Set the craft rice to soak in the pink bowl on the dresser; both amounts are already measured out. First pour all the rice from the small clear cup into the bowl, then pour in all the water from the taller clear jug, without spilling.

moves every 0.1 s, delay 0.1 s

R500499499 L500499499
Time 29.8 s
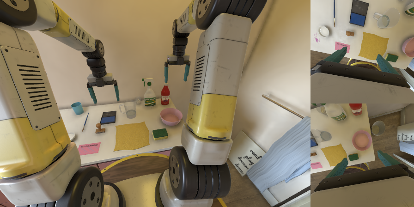C535 R530579415500600500598500521110e537496328 L431596386500600500598500521110e434494305

L499500505501501500500
L497500516503504501500
L495502527505507501500
L493503535508510501468
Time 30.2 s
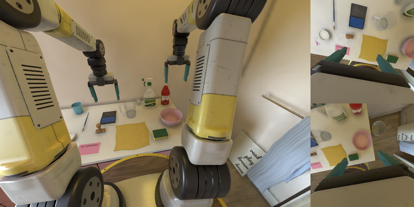C535 R530579415500600500598500521110e537496328 L430597392499600503599500517110e434495307

L493505540510513501500
L494507545513517500500
L495509545514518499500
L497510543514519498500
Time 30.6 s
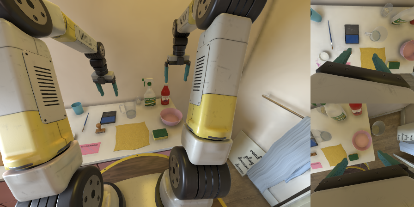C535 R530579415500600500598500521110e537496328 L427600410501598518600500495078e431499314

L499511542515519498500
L500512540515519497500
L502512538514519495500
L504514536514519494500
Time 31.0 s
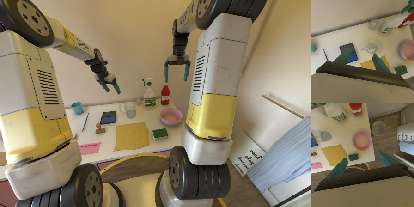C535 R530579415500600500598500521110e537496328 L427605429513592536594500467078e424506322

L505515536514519493500
L506516535514519492500
L508518534513519491500
L511520534512518490500
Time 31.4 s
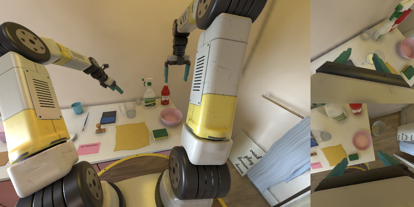C535 R530579415500600500598500521110e537496328 L429612445534582546581500441078e408520330

L515524534512517489500
L518527534512517488500
L520529531510514489500
L521531526508509490500
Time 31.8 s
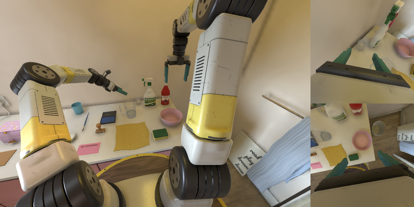C535 R530579415500600500598500521110e537496328 L436624460558567546563500422078e396547342

L522527521507504492500
L519523515505501495500
L516518510502500497500
L512514507
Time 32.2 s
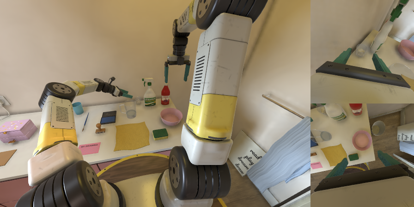C535 R530579415500600500598500521110e537496327 L444635469568556547557500418078e398569351

R500500499 L507508504
hold
L501500498
hold
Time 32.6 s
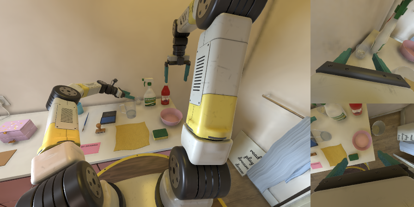C535 R530579415500600500598500521110e537496328 L447639471568556548558500418078e400574354

hold
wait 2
L501498498
L501498497
hold
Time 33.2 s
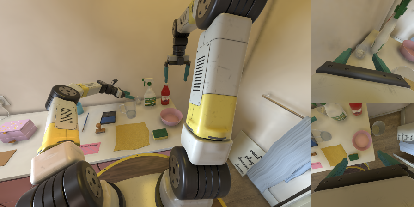C535 R530579415500600500598500521110e537496328 L447638470568556548558500418078e400574354

hold
L501500500
L507507504
L513516508
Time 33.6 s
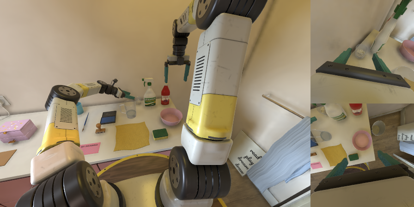C535 R530579415500600500598500521110e537496328 L447639471568556548558500418078e400574354

L519524511
L522527513
L521525512
L518521510
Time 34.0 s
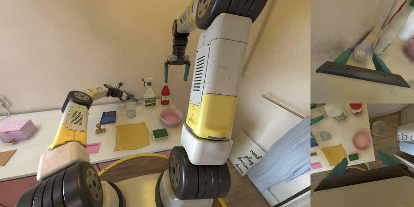C535 R530579415500600500598500521110e537496328 L456650476568556547557499418078e409583359

L513517507
L510512505
L505505502
L502501499
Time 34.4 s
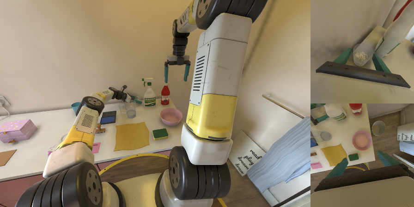C535 R530579415500600500598500521110e537496328 L461657480568556547557500418078e419593363

hold
L500498498501500500477
hold
hold
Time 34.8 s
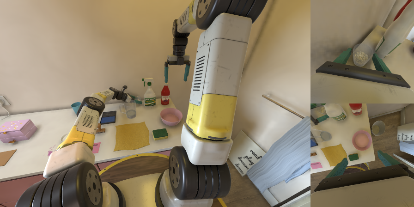C535 R530579415500600500598500521110e537496328 L461657480568556548557500418078e420594363

hold
hold
hold
L501499497500500500496
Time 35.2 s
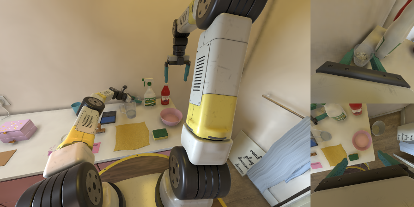C535 R530579415500600500598500521110e537496328 L461657480568556548557500418058e419594363

hold
L500499498
hold
hold
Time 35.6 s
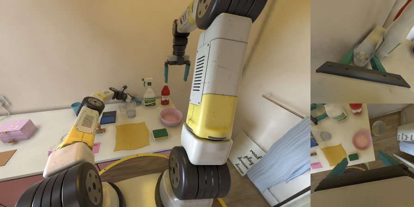C535 R530579415500600500598500521110e537496328 L461657480568556548557500418057e419594363

L500494498
L500487498
L500480498
L500477498
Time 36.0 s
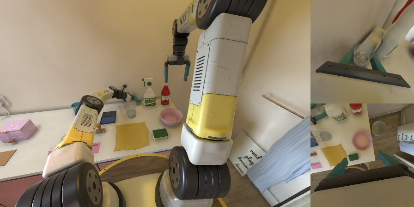C535 R530579415500600500598500521110e537496328 L461654480568556548558500418057e418592363

L500479498
L500484497
L500491498
L500496498
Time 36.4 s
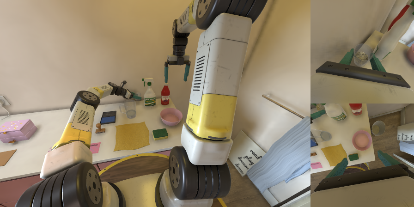C535 R530579415500600500598500521110e537496328 L461646480568556548558500418057e416585362

hold
hold
L500487498
L499475496
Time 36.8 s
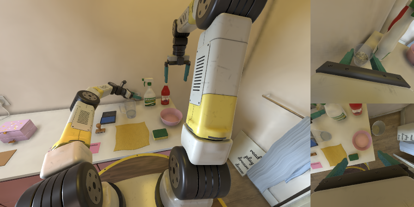C535 R530579415500600500598500521110e537496328 L461646480568556548557500418057e416585362

L499465492
L500460486
L503461474500501500500
L507468462500502500500
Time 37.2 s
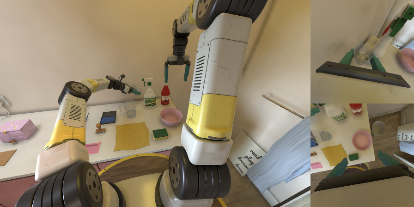C535 R530579415500600500598500521110e537496328 L461630476568556548558500418057e410572359

L513477455500503500500
L519485453500505500500
L526492454499507499500
L530496455499508499500
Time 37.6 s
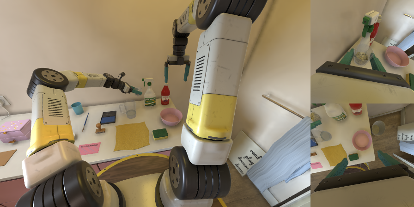C535 R530579415500600500598500521110e537496328 L468621457570556545553501416058e399554348

L534499458500509500500
L536501460500509500500
L540502463500509500500
L541504466500510500500
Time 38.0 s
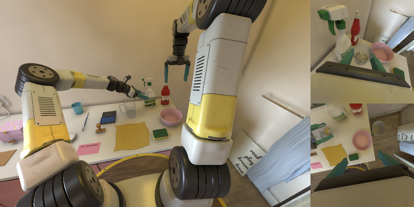C535 R530579415500600500598500521110e537496328 L483622439575556535543500409058e396548343

L543505469500510500500
L542506471500509500500
L537506476500507500500
L532505481500506500500
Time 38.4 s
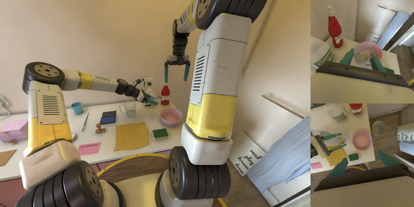C535 R530579415500600500598500521110e537496328 L502624427579556525529500404058e399548345

L526504484500505500500
L521504488500504500500
L512502493
hold
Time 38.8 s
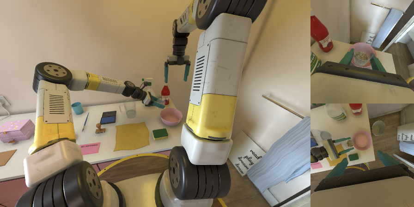C535 R530579415500600500598500521110e537496328 L513626421581556519523500403058e404549349

hold
hold
hold
hold
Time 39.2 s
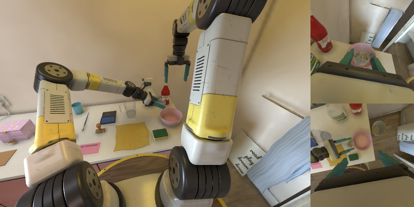C535 R530579415500600500598500521110e537496328 L513626421581556519523500403057e405549349

hold
L499499500
hold
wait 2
L508499494496497499500
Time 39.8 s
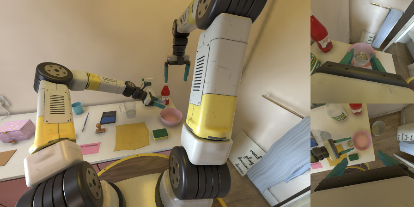C535 R530579415500600500598500521110e537496328 L513626421581556519523500403057e404549349

L517499490491494499500
L522500488487491499500
L522499488483488499500
L521500488479485499500
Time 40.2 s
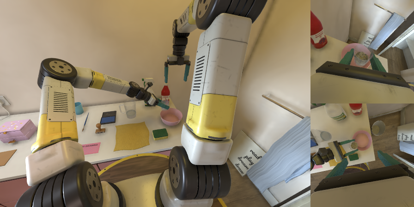C535 R530579415500600500598500521110e537496328 L520627417580558519533485407058e409546350

L520501488475483499500
L519502489474482499500
L519504489473481499500
L518507489473480499500
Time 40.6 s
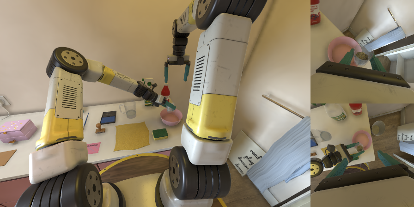C535 R530579415500600500598500521110e537496328 L529628413576563516554452431058e421537351

L517509489474481499500
L515511490477483500500
L514513491480485500500
L512514492483486499500
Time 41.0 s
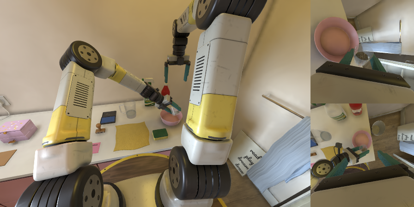C535 R530579415500600500598500521110e537496328 L536633409573568512568432471057e435532352

L510514494485488499500
L508510497487489497500
L507506500488490495500
L505502502488489493500
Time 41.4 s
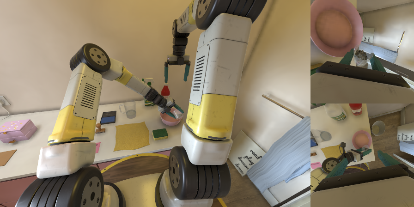C535 R530579415500600500598500521110e537496328 L541638407573568510568427500057e441534354

L504499504487489492500
L503498504488490491500
L503497504489491490500
L502498504490491491500
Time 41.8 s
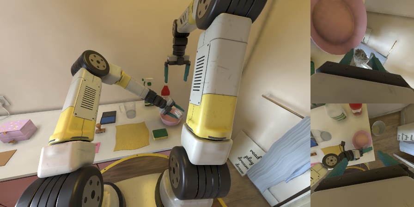C535 R530579415500600500598500521110e537496328 L543638409579560510556421524058e438540357

L501498504491493492500
L500498503493494492500
L500499503493495492500
L500499502493496492500
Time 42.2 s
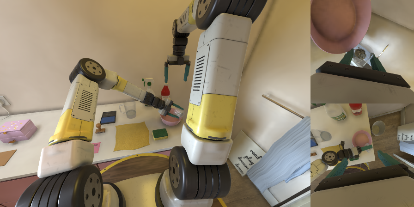C535 R529579415500600500598500521110e537496328 L544638411585551512543419540057e432548359

L500498502494496492500
L499498502494496492500
L499497502494497492500e494514503
L499497502493497492500e494513502
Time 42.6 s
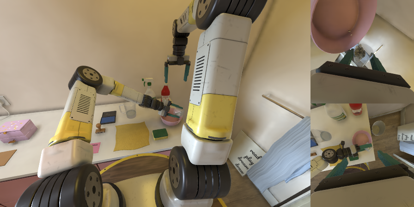C535 R530579415500600500598500521110e537496328 L544638413590542512530420551058e426556361

L499496502493497492500
L498496502494497492500
L497495502494497492500
L498494501494498491500
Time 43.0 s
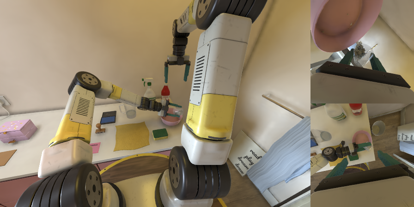C535 R530579415500600500598500521110e537496328 L543636414594532513518422560057e423562362

L498493502494498491500
L498492501494498491500
L497491501494498491500
L497490501494498491500
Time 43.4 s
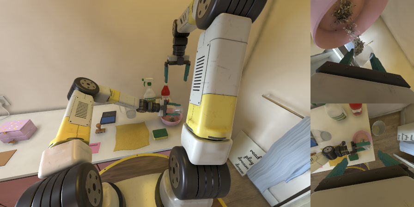C535 R530579415500600500598500521110e537496328 L542633415597520513506427568057e419569362

L498490501494499492500
L498494500496500495500
L499497500
hold
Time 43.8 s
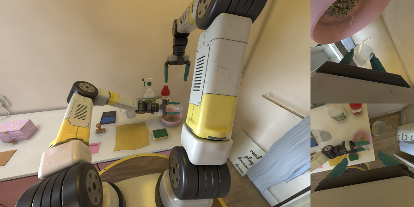C535 R530579415500600500598500521110e537496328 L542630416598512513498431573057e417573362

hold
hold
hold
hold
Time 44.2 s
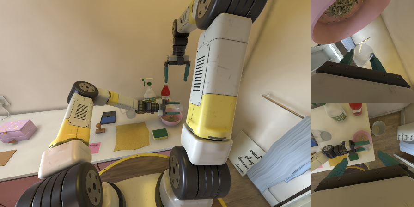C535 R530579415500600500598500521110e537496328 L542630416598512513498431573057e417573362

hold
hold
hold
L501504497504500505500
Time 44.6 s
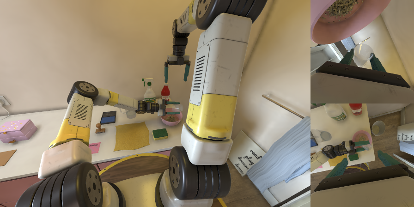C535 R530579415500600500598500521110e537496328 L542630416598512513498431573057e417573362

L503509495509502512500
L504509493513504518500
L504506491516505522500
L503503489520509525500
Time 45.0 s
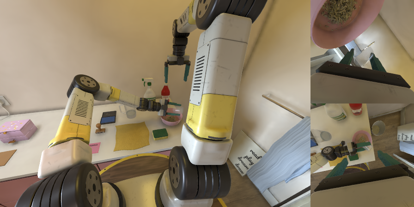C535 R530579415500600500598500521110e537496328 L543634414595529513516423561057e421565362

L501501488523512526500
L498500487524515525500
L495501486525518522500
L491500489525521518500
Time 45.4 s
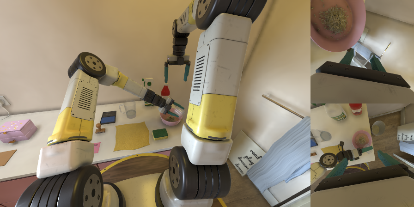C535 R530579415500600500598500521110e537496328 L543635410580559511555420525057e434542357

L487499493526522514500
L484495501528523508500
L483491508529523503500
L482490510529523500500
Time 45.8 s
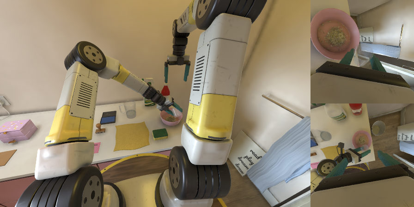C535 R529579415500600500598500521110e537496328 L537634409573568512568432472057e438533353

L482492509529523500500
L481494508530523500500
L480495508530523500500
L479495509530522500500
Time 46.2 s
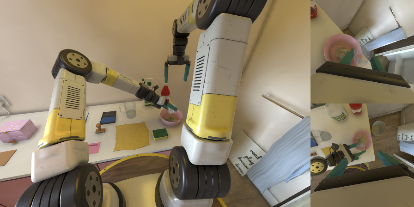C535 R530579415500600500598500521110e537496328 L529631413577562515550457425057e424539353

L477493510528520501500
L470491512524516501500
L464490516520511501500
L457490520512502500500
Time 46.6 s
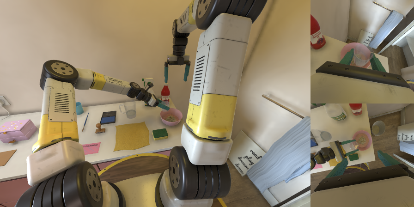C535 R530579415500600500598500521110e537496328 L517628419580557517526493404057e409548351

L453489523504495500500
L451489527501492500500
L452491529500490500500e489497491
L454493532500490500500
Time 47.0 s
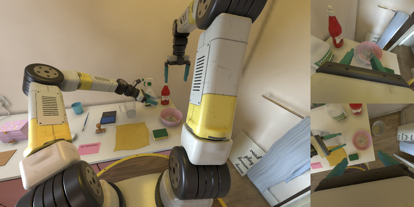C535 R530579415500600500598500521110e537496328 L497624430578556527533500405057e398549345

L455493534500490500500
L457496537500490500500
L460498540500490500500
L464502543500491500500
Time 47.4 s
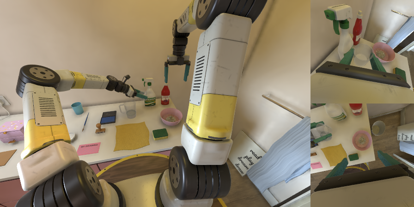C535 R530579415500600500598500521110e537496328 L477621446574556538546500411057e395550343

L469506545500492500500
L475511547501493500500
L480518546501495501500
L487529541501496501500
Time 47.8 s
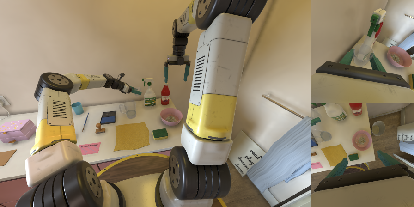C535 R530579415500600500598500521110e537496328 L464625466569556546555499417057e400559350

L494538534
L499541522
L501538511500499500500
L501529504
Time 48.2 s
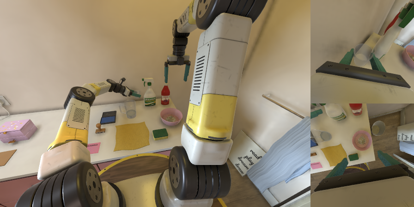C535 R530579415500600500598500521110e537496327 L461642479568556547557500418057e412579360

L501522501
L501516500
L501514499
L500511498
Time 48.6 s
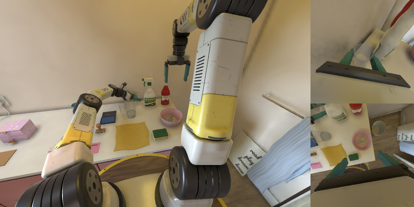C535 R530579415500600500598500521110e537496328 L461651480568556548558500418057e417589362

L501510498
L501508498
L501508498500500500521
hold
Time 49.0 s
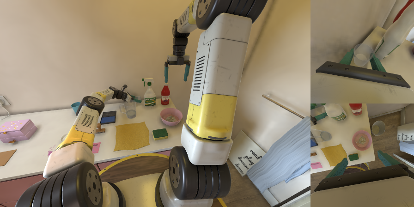C535 R530579415500600500598500521110e537496328 L461656480568556548558500418057e419593363

L500500498
hold
hold
hold
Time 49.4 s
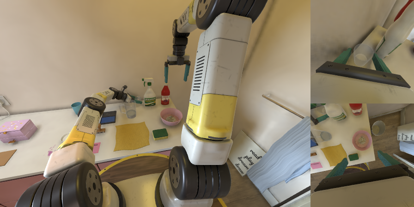C535 R530579415500600500598500521110e537496328 L461657481568556548558500418078e420595363

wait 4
L501498496
hold
hold
hold
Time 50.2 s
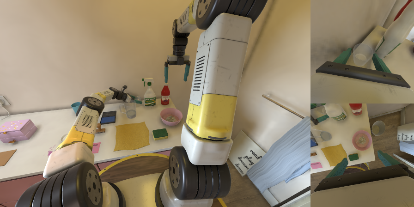C535 R530579415500600500598500521110e537496328 L461657480568556548558500418078e419594363

L494490493
L486480488
L477471485
L474466482
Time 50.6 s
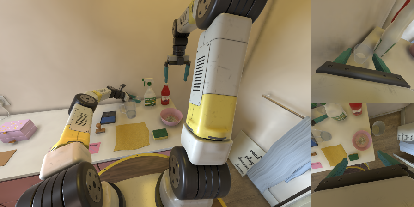C535 R530579415500600500598500521110e537496328 L457652477568556548558500418078e413588361

L471462479
L468461478
L467461479
L466462479
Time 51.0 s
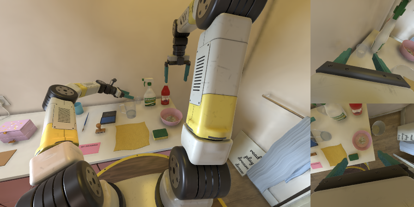C535 R530579415500600500598500521110e537496328 L444635469567556548558500419078e398573352

L466464478
L465465479
L467468481
L471473483
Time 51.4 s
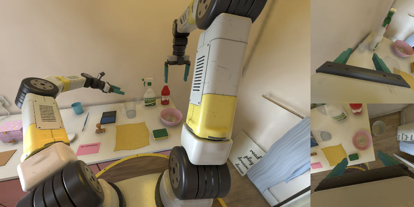C535 R530579415500600500598500521110e537496328 L428620460567556548558500419078e389561343

L478479486
L484485490
L492491495
hold
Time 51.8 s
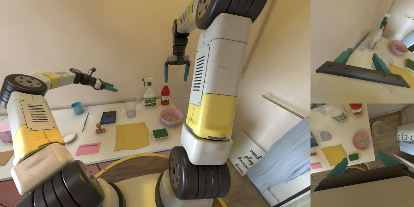C535 R530579415500600500598500521110e537496328 L419612455568556548558500418078e385555337

L501499499
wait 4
L501500500
hold
hold
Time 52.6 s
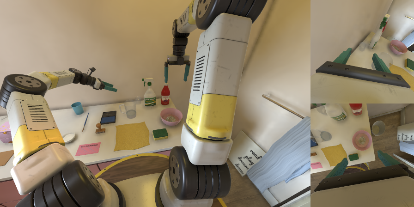C535 R530579415500600500598500521110e537496328 L419612455568556548558500418078e385555337

L501499499
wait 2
R500502501501500500500
R499507504502501499500
R498513507503501499500
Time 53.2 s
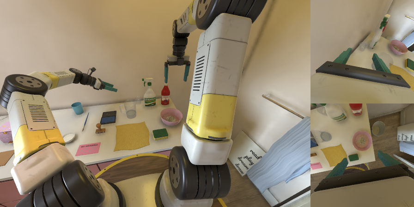C535 R530580416500600501598500521110e537496328 L419612455568556548558500418078e385555337

R496518510505502499500
R494523513507502498500
R491527516508502498500
R488531517509502499500
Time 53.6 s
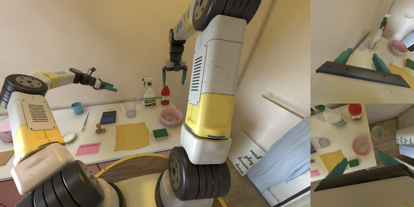C535 R527589421503600509598496518110e536497330 L419612455568556548558500418078e385555337

R486534517510501500500
R482535516511501501500e497506512
R477537515512500502500e497507513
R473537514513498504500e494507513
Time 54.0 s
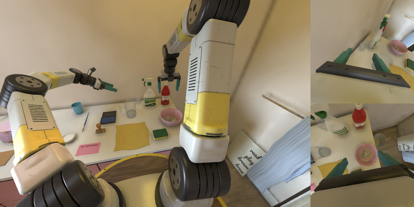C535 R520604429503597523599493515110e534499334 L419612455568556548558500418078e385555337

R468537511513496505500e493508515
R466536508513494507500
R464535505513491508500
R463532502513488508500
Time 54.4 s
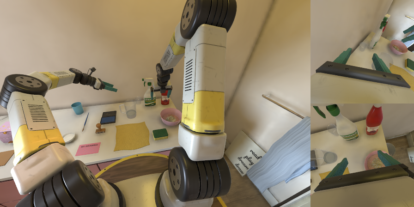C535 R505621434492591541598499521110e531502340 L419612455568556548558500418078e385555337

R462529499512486509500
R464526497513485509500
R467522494513484508500
R468517491513483507500
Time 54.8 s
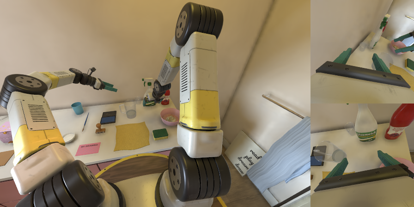C535 R489634433472580553591505542110e529507347 L419612455568556548558500418078e385555337

R470513489514485508500
R473509487513486508500
R476505485512488507500
R479502485512490508500
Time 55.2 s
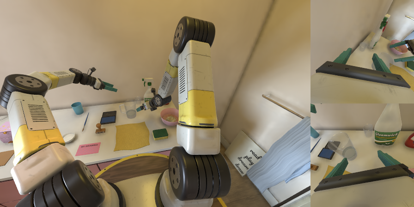C535 R476639428451565558578504562110e530515355 L419612455568556548558500418078e385555337

R481499485511492508500
R485497486509493507500
R488496487508494506500
R492495489507496505500
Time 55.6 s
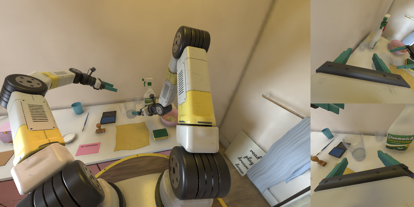C535 R468639422438550560570501571110e530521361 L419612455568556548558500418078e385555337

R494496491505497504500
R496497494503498503500
R498498497
R500499498501500500500
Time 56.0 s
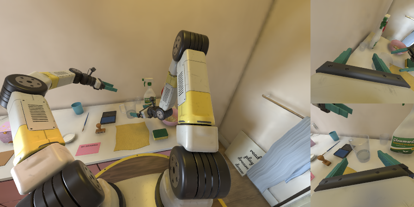C535 R466638419433543561567500574110e530524364 L419612455568556548558500418078e385555337

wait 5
R501499499
hold
hold
R494504504
R487510511
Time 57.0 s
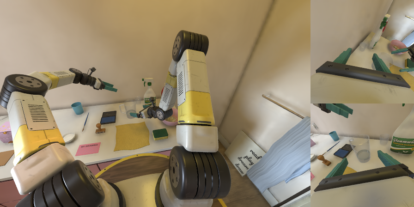C535 R466638419433542561567500574110e530524364 L419612455568556548558500418078e385555337

R482514517
R479517520
R477518521
R477517520
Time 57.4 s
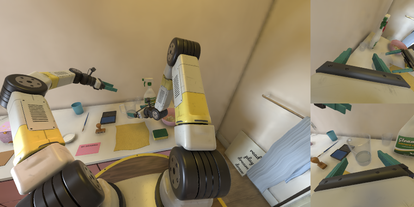C535 R458644426433542561567500574110e525531369 L419612455568556548558500418078e385555337

R482515517
R485512513
R489508510
R492506508
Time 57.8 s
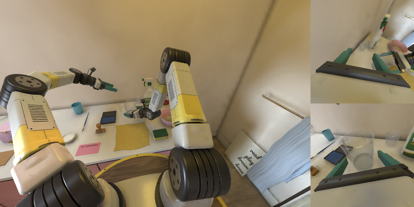C535 R449651434433542561567500574110e519539373 L419612455568556548558500418078e385555336

R496503504
hold
hold
R501499499500500500470
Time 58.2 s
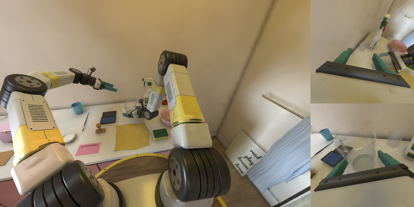C535 R447653436433542561567500574110e517542374 L419612455568556548558500418078e385555336

hold
hold
hold
hold
hold
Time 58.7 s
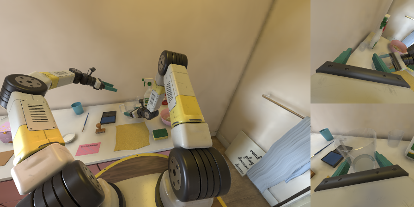C535 R447653436433543561567500574084e517542374 L419612455568556548558500418078e385555337

hold
R501499499500500500493
R501499499500500500504
hold
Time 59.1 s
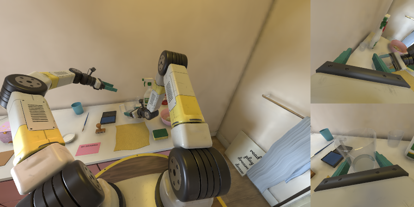C535 R447653436433543561567500574084e517542374 L419612455568556548558500418078e385555337

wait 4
R501493499
R501487499
R500480500
R500478499
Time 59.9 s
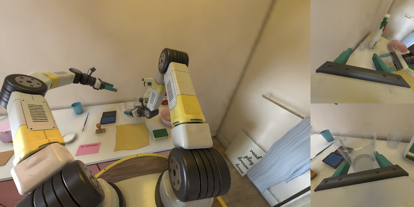C535 R447650436433543561568500574084e518539373 L419612455568556548558500418078e385555336

R500479499
R500483499
R501490499
hold
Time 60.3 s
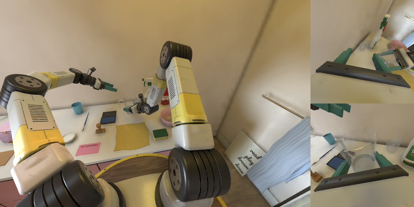C535 R447642436433543561567500574084e519533370 L419612455568556548558500418078e385555336

hold
hold
R510497498500502501500
R521496497500504501500
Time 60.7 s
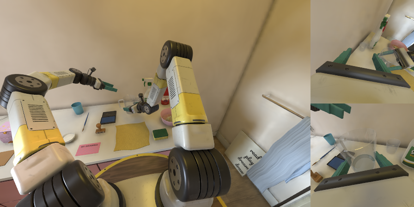C535 R447642436433543561568500574084e519532369 L419612455568556548558500418078e385555336

R529496497501508500500
R532496497501512500500
R531497497500515500500
R527498498500515500500
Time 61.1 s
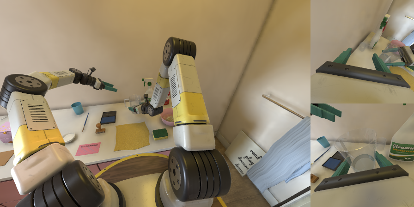C535 R460640435443542570578500563084e522529367 L419612455568556548558500418078e385555336

R521498499500513500500
R515498499500510500500
R508499499500505500500
R503499498
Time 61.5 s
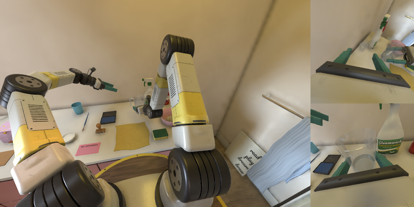C535 R468640435456542579587500549084e519527366 L419612455568556548558500418078e385555337

R501499499
hold
hold
hold
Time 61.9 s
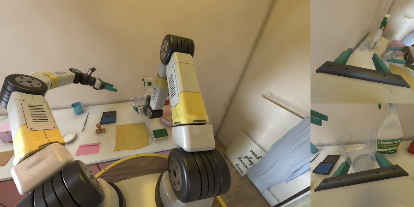C535 R468640435456542579587500548084e519527366 L419612455568556548558500418078e385555337

R510499498498506504500
R520498497495512508500
R524498497494517511500
R525499497493520513500
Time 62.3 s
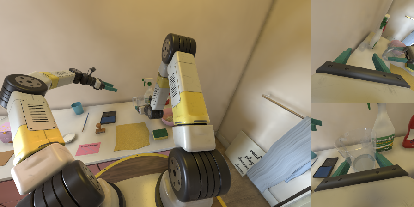C535 R474640435463543582592509537084e521526365 L419612455568556548558500418078e385555336

R523498497492522516500
R522498497492524518500
R521499497493525519500
R520500497493524520500
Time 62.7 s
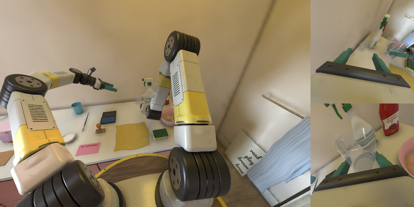C535 R483640434481547586593536501084e523525364 L419612455568556548558500418078e385555337

R519500497494523520500
R518501497495522519500
R516502497496519519500
R516502497497517518500
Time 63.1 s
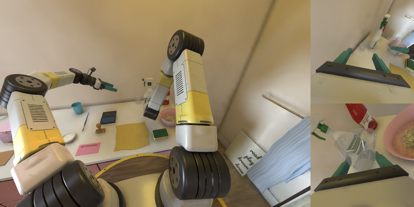C535 R491641433496552586573560467084e526524364 L419612455568556548558500418078e385555337

R514503498498514516500
R512504499499511514500
R509503500500509512500
R506502502501507511500
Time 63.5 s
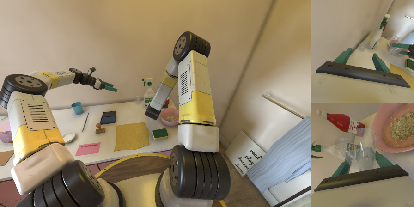C535 R497642432501554584549573452084e532526365 L419612455568556548558500418078e385555337

R504501503501506510500
R503499504502505508500
R502498504502505507500
R502498503502504506500
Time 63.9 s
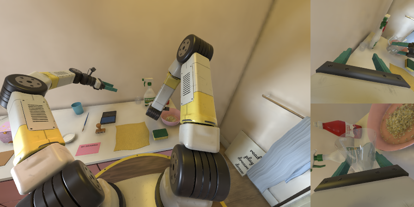C535 R499643434502553585534580450084e536528367 L419612455568556548558500418078e385555337

R502498502502503505500
R501498502502503505500
R501497502502503505500
R502497502502503505500
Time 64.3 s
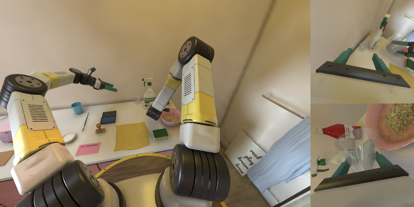C535 R499643436502551586524583450084e538530368 L419612455568556548558500418078e385555337

R503498502501503505500
R503498502502503505500
R502497502502502505500
R501496502502502505500
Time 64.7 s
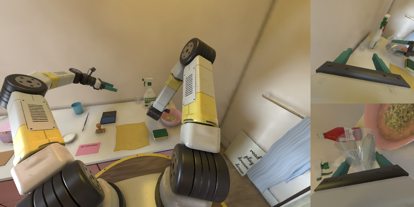C535 R500642437502549587515586452084e540531368 L419612455568556548558500418078e385555337

R502496502502503505500
R503497502502503505500
R503497501502502505500
R503497501503502505500
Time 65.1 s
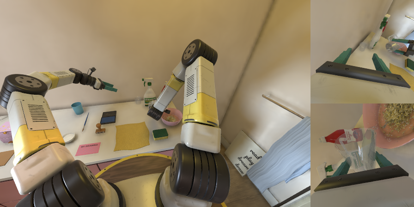C535 R501641438502547588506588453084e542533369 L419612455568556548558500418078e385555337

R503497501503503505500
R503496501502503505500
R502496501502502505500
R503496501503502505500
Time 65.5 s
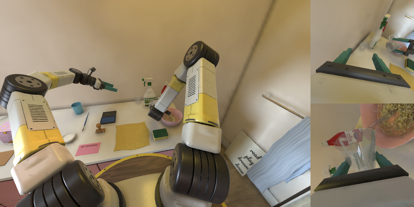C535 R502640439502544590498590456084e544534369 L419612455568556548558500418078e385555336

R503496501503502505500
R503497500502502505500
R503496500502502504500
R503496500503503505500
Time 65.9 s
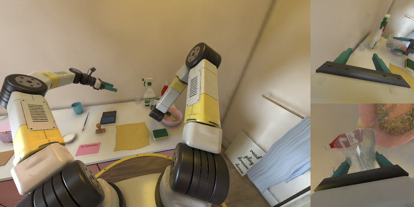C535 R503639440501541591489591460084e547536369 L419612455568556548558500418078e385555337

R503496500503503506500
R504495500503502506500
R505494501504502506500
R505494500505503507500
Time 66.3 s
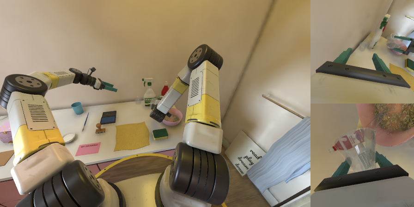C535 R504637440501537593480591464084e549537370 L419612455568556548558500418078e385555337

R506492500505503508500
R506492499506503509500
R506491499506503510500
R507492499506503509500
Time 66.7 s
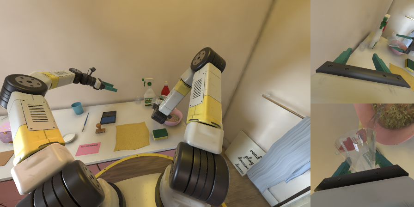C535 R506634441502530596467590473084e553540370 L419612455568556548558500418078e385555337

R505494499504502505500
hold
hold
hold
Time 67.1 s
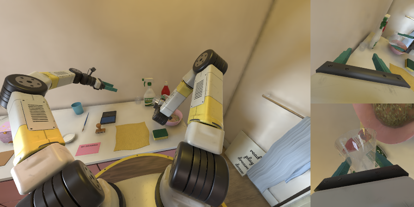C535 R508632441502525597460589478084e556542370 L419612455568556548558500418078e385555337

hold
hold
R500499499500500501500
hold
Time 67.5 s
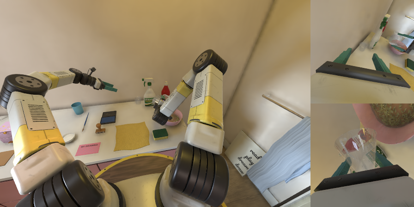C535 R508632441502525597460589477084e556542370 L419612455568556548558500418078e385555337

hold
hold
hold
hold
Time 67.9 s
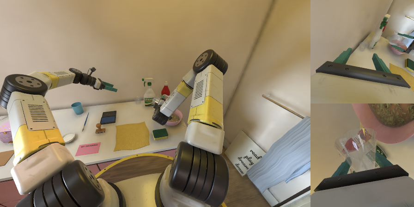C535 R508632441502526597459588477084e556542370 L419612455568556548558500418078e385555337

hold
hold
hold
hold
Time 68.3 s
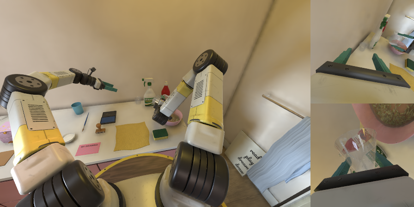C535 R508632441502526597459588477084e556542370 L419612455568556548558500418078e385555337

hold
hold
hold
hold
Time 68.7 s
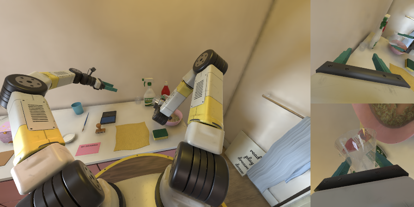C535 R508632441502526597459588477084e556542370 L419612455568556548558500418078e385555337

hold
hold
hold
hold
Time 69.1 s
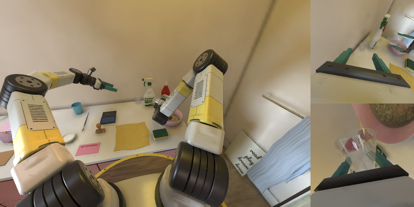C535 R508632441502526597459588477084e556542370 L419612455568556548558500418078e385555337

hold
hold
hold
hold
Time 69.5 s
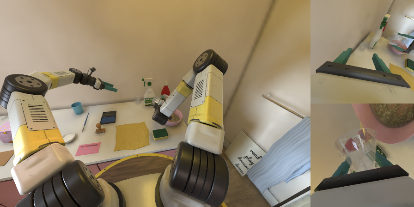C535 R508632441502526597459588477084e556542370 L419612455568556548558500418078e385555337

hold
hold
hold
hold
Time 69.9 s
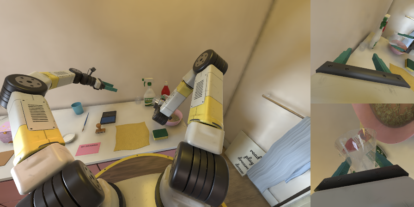C535 R508632441502526597459588477084e556542370 L419612455568556548558500418078e385555337

hold
hold
hold
hold
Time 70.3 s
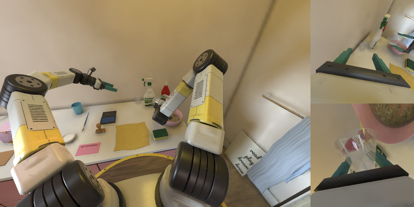C535 R508632441502526597459588477084e556542370 L419612455568556548558500418078e385555337

hold
hold
hold
hold
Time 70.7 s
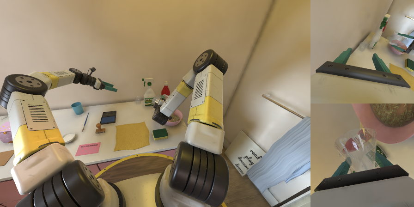C535 R508632441502526597459588477084e556542370 L419612455568556548558500418078e385555337

hold
hold
hold
hold
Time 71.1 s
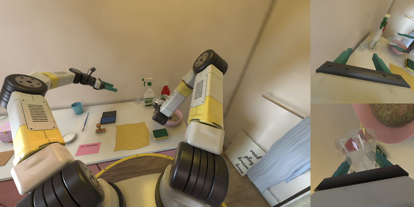C535 R508632441502526597459588477084e556542370 L419612455568556548558500418078e385555337

hold
hold
hold
hold
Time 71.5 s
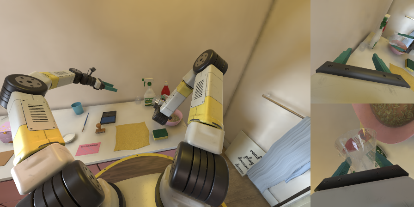C535 R508632441502526597459588477084e556542370 L419612455568556548558500418078e385555337

hold
hold
hold
hold
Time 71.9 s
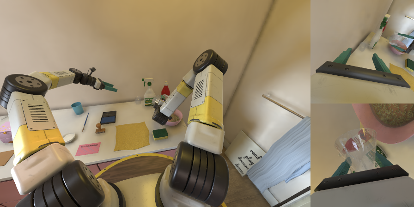C535 R508632441502526597459588477084e556542370 L419612455568556548558500418078e385555337

hold
hold
hold
hold
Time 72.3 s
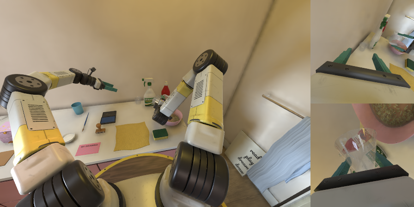C535 R508632441502526597459588477084e556542370 L419612455568556548558500418078e385555337

hold
hold
R497504499497498494500
R493509499493496488500
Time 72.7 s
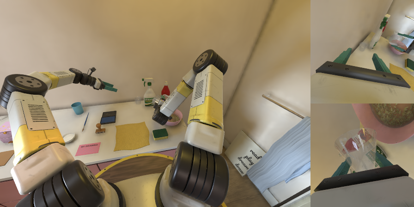C535 R508633441502526596460589477084e556542370 L419612455568556548558500418078e385555337

R489510498490494483500
R488508496488492479500
R486508492487489474500
R487508488487486471500
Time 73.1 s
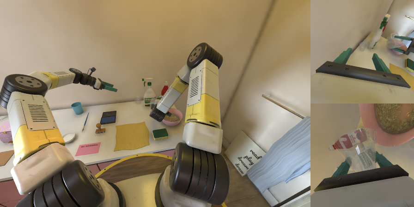C535 R503637440501540592491591460084e548536369 L419612455568556548558500418078e385555337

R489506483488484470500
R491503481490483469500e475481490
R487499487495482469500e473487493
R482495495500480470500
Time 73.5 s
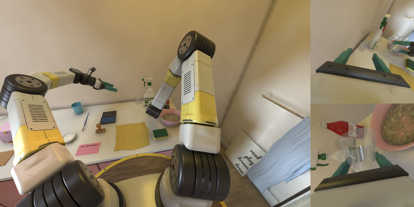C535 R498640433502553585543576451084e536525365 L419612455568556548558500418078e385555337

R479495500503478471500
R478498502504477472500
R477501503506476473500
R477501502507474474500
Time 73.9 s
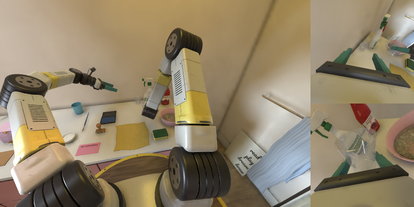C535 R488639433495550587584549477084e524523363 L419612455568556548558500418078e385555337

R477501502507473476500
R476502502508472478500
R473502501509470480500
R470501501509469484500
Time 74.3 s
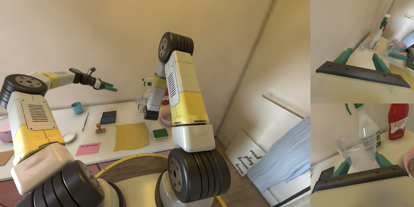C535 R477640435475544586597515520084e518525364 L419612455568556548558500418078e385555337

R463502502506469491500
R458503501503470496500
R459505501501474499500
R462508501500481500500
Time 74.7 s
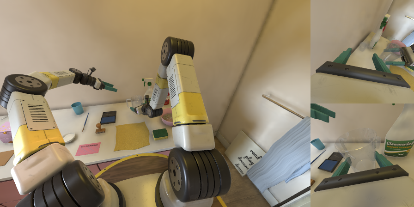C535 R460641435444542571578500562084e520529367 L419612455568556548558500418078e385555337

R470512501500488500500
R479515501500494501500
R489516501
R496514500
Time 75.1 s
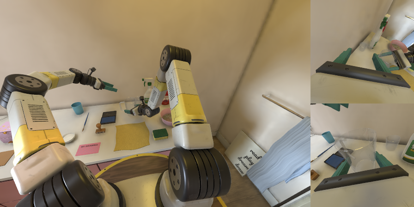C535 R448648436433542561567500574084e519536372 L419612455568556548558500418078e385555337

R499511499
R500509499500500500526
R501505499
R501501500
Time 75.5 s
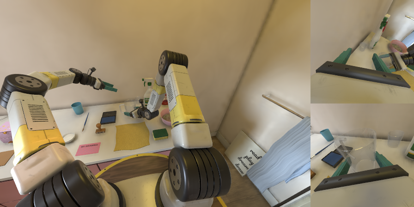C535 R447653436433542561567500574084e518542374 L419612455568556548558500418078e385555336

hold
hold
hold
hold
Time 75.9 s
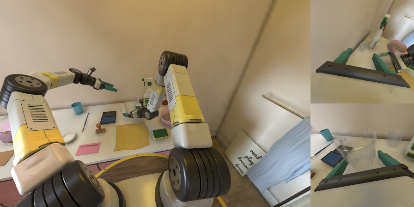C535 R447653436433542561567500574110e518542375 L419612455568556548558500418078e385555336

hold
R508492492
R517485484
R524478478
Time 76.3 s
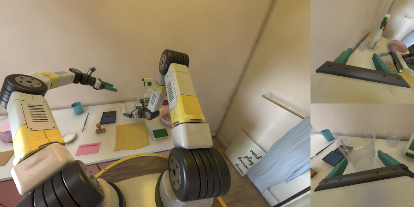C535 R449651434433542561567500574110e519541374 L419612455568556548558500418078e385555336

R527473475
R529467473
R529464473
R525464476
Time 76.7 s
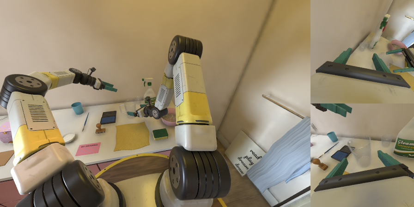C535 R461638423433542561568500574110e527528367 L419612455568556548558500418078e385555337

R521466480
R515472485
R510480490
R505489495
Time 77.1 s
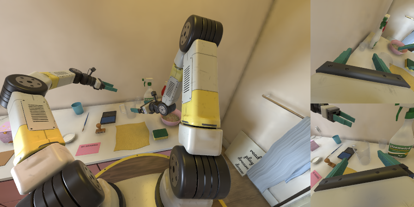C535 R469625416433542561568500574110e534514355 L419612455568556548558500418078e385555337

R502496498
hold
hold
hold
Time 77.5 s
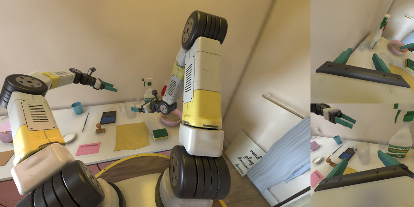C535 R470623415433542561567500574110e536512352 L419612455568556548558500418078e385555337

hold
hold
hold
hold
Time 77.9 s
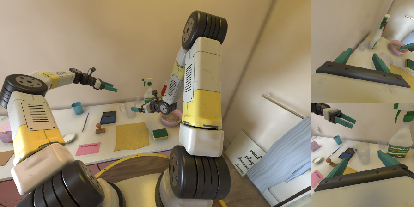C535 R470623415433542561567500574110e536512352 L419612455568556548558500418078e385555337

hold
hold
hold
hold
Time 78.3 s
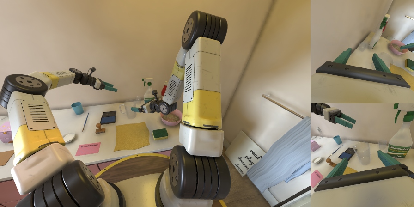C535 R470623415433542561567500574110e536512352 L419612455568556548558500418078e385555337

hold
hold
hold
hold
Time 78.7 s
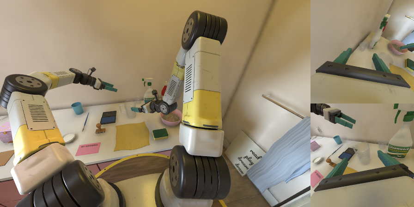C535 R470623415433542561567500574110e536512352 L419612455568556548558500418078e385555337

hold
hold
hold
hold
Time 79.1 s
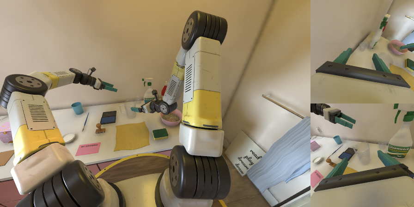C535 R470623415433542561567500574110e536512352 L419612455568556548558500418078e385555337

hold
hold
hold
hold
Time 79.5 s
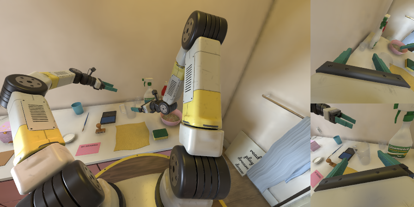C535 R470623415433542561567500574110e536512352 L419612455568556548558500418078e385555337

hold
hold
hold
hold
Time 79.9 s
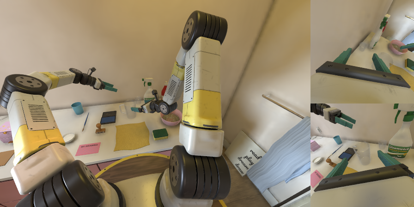C535 R470623415433542561567500574110e536512352 L419612455568556548558500418078e385555337

hold
hold
hold
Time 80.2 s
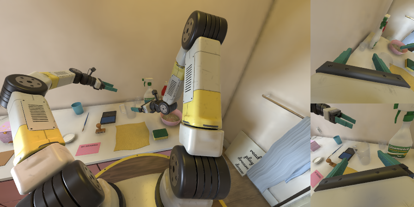C535 R470623415433542561567500574110e536512352 L419612455568556548558500418078e385555337

hold
hold
hold
hold
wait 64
done
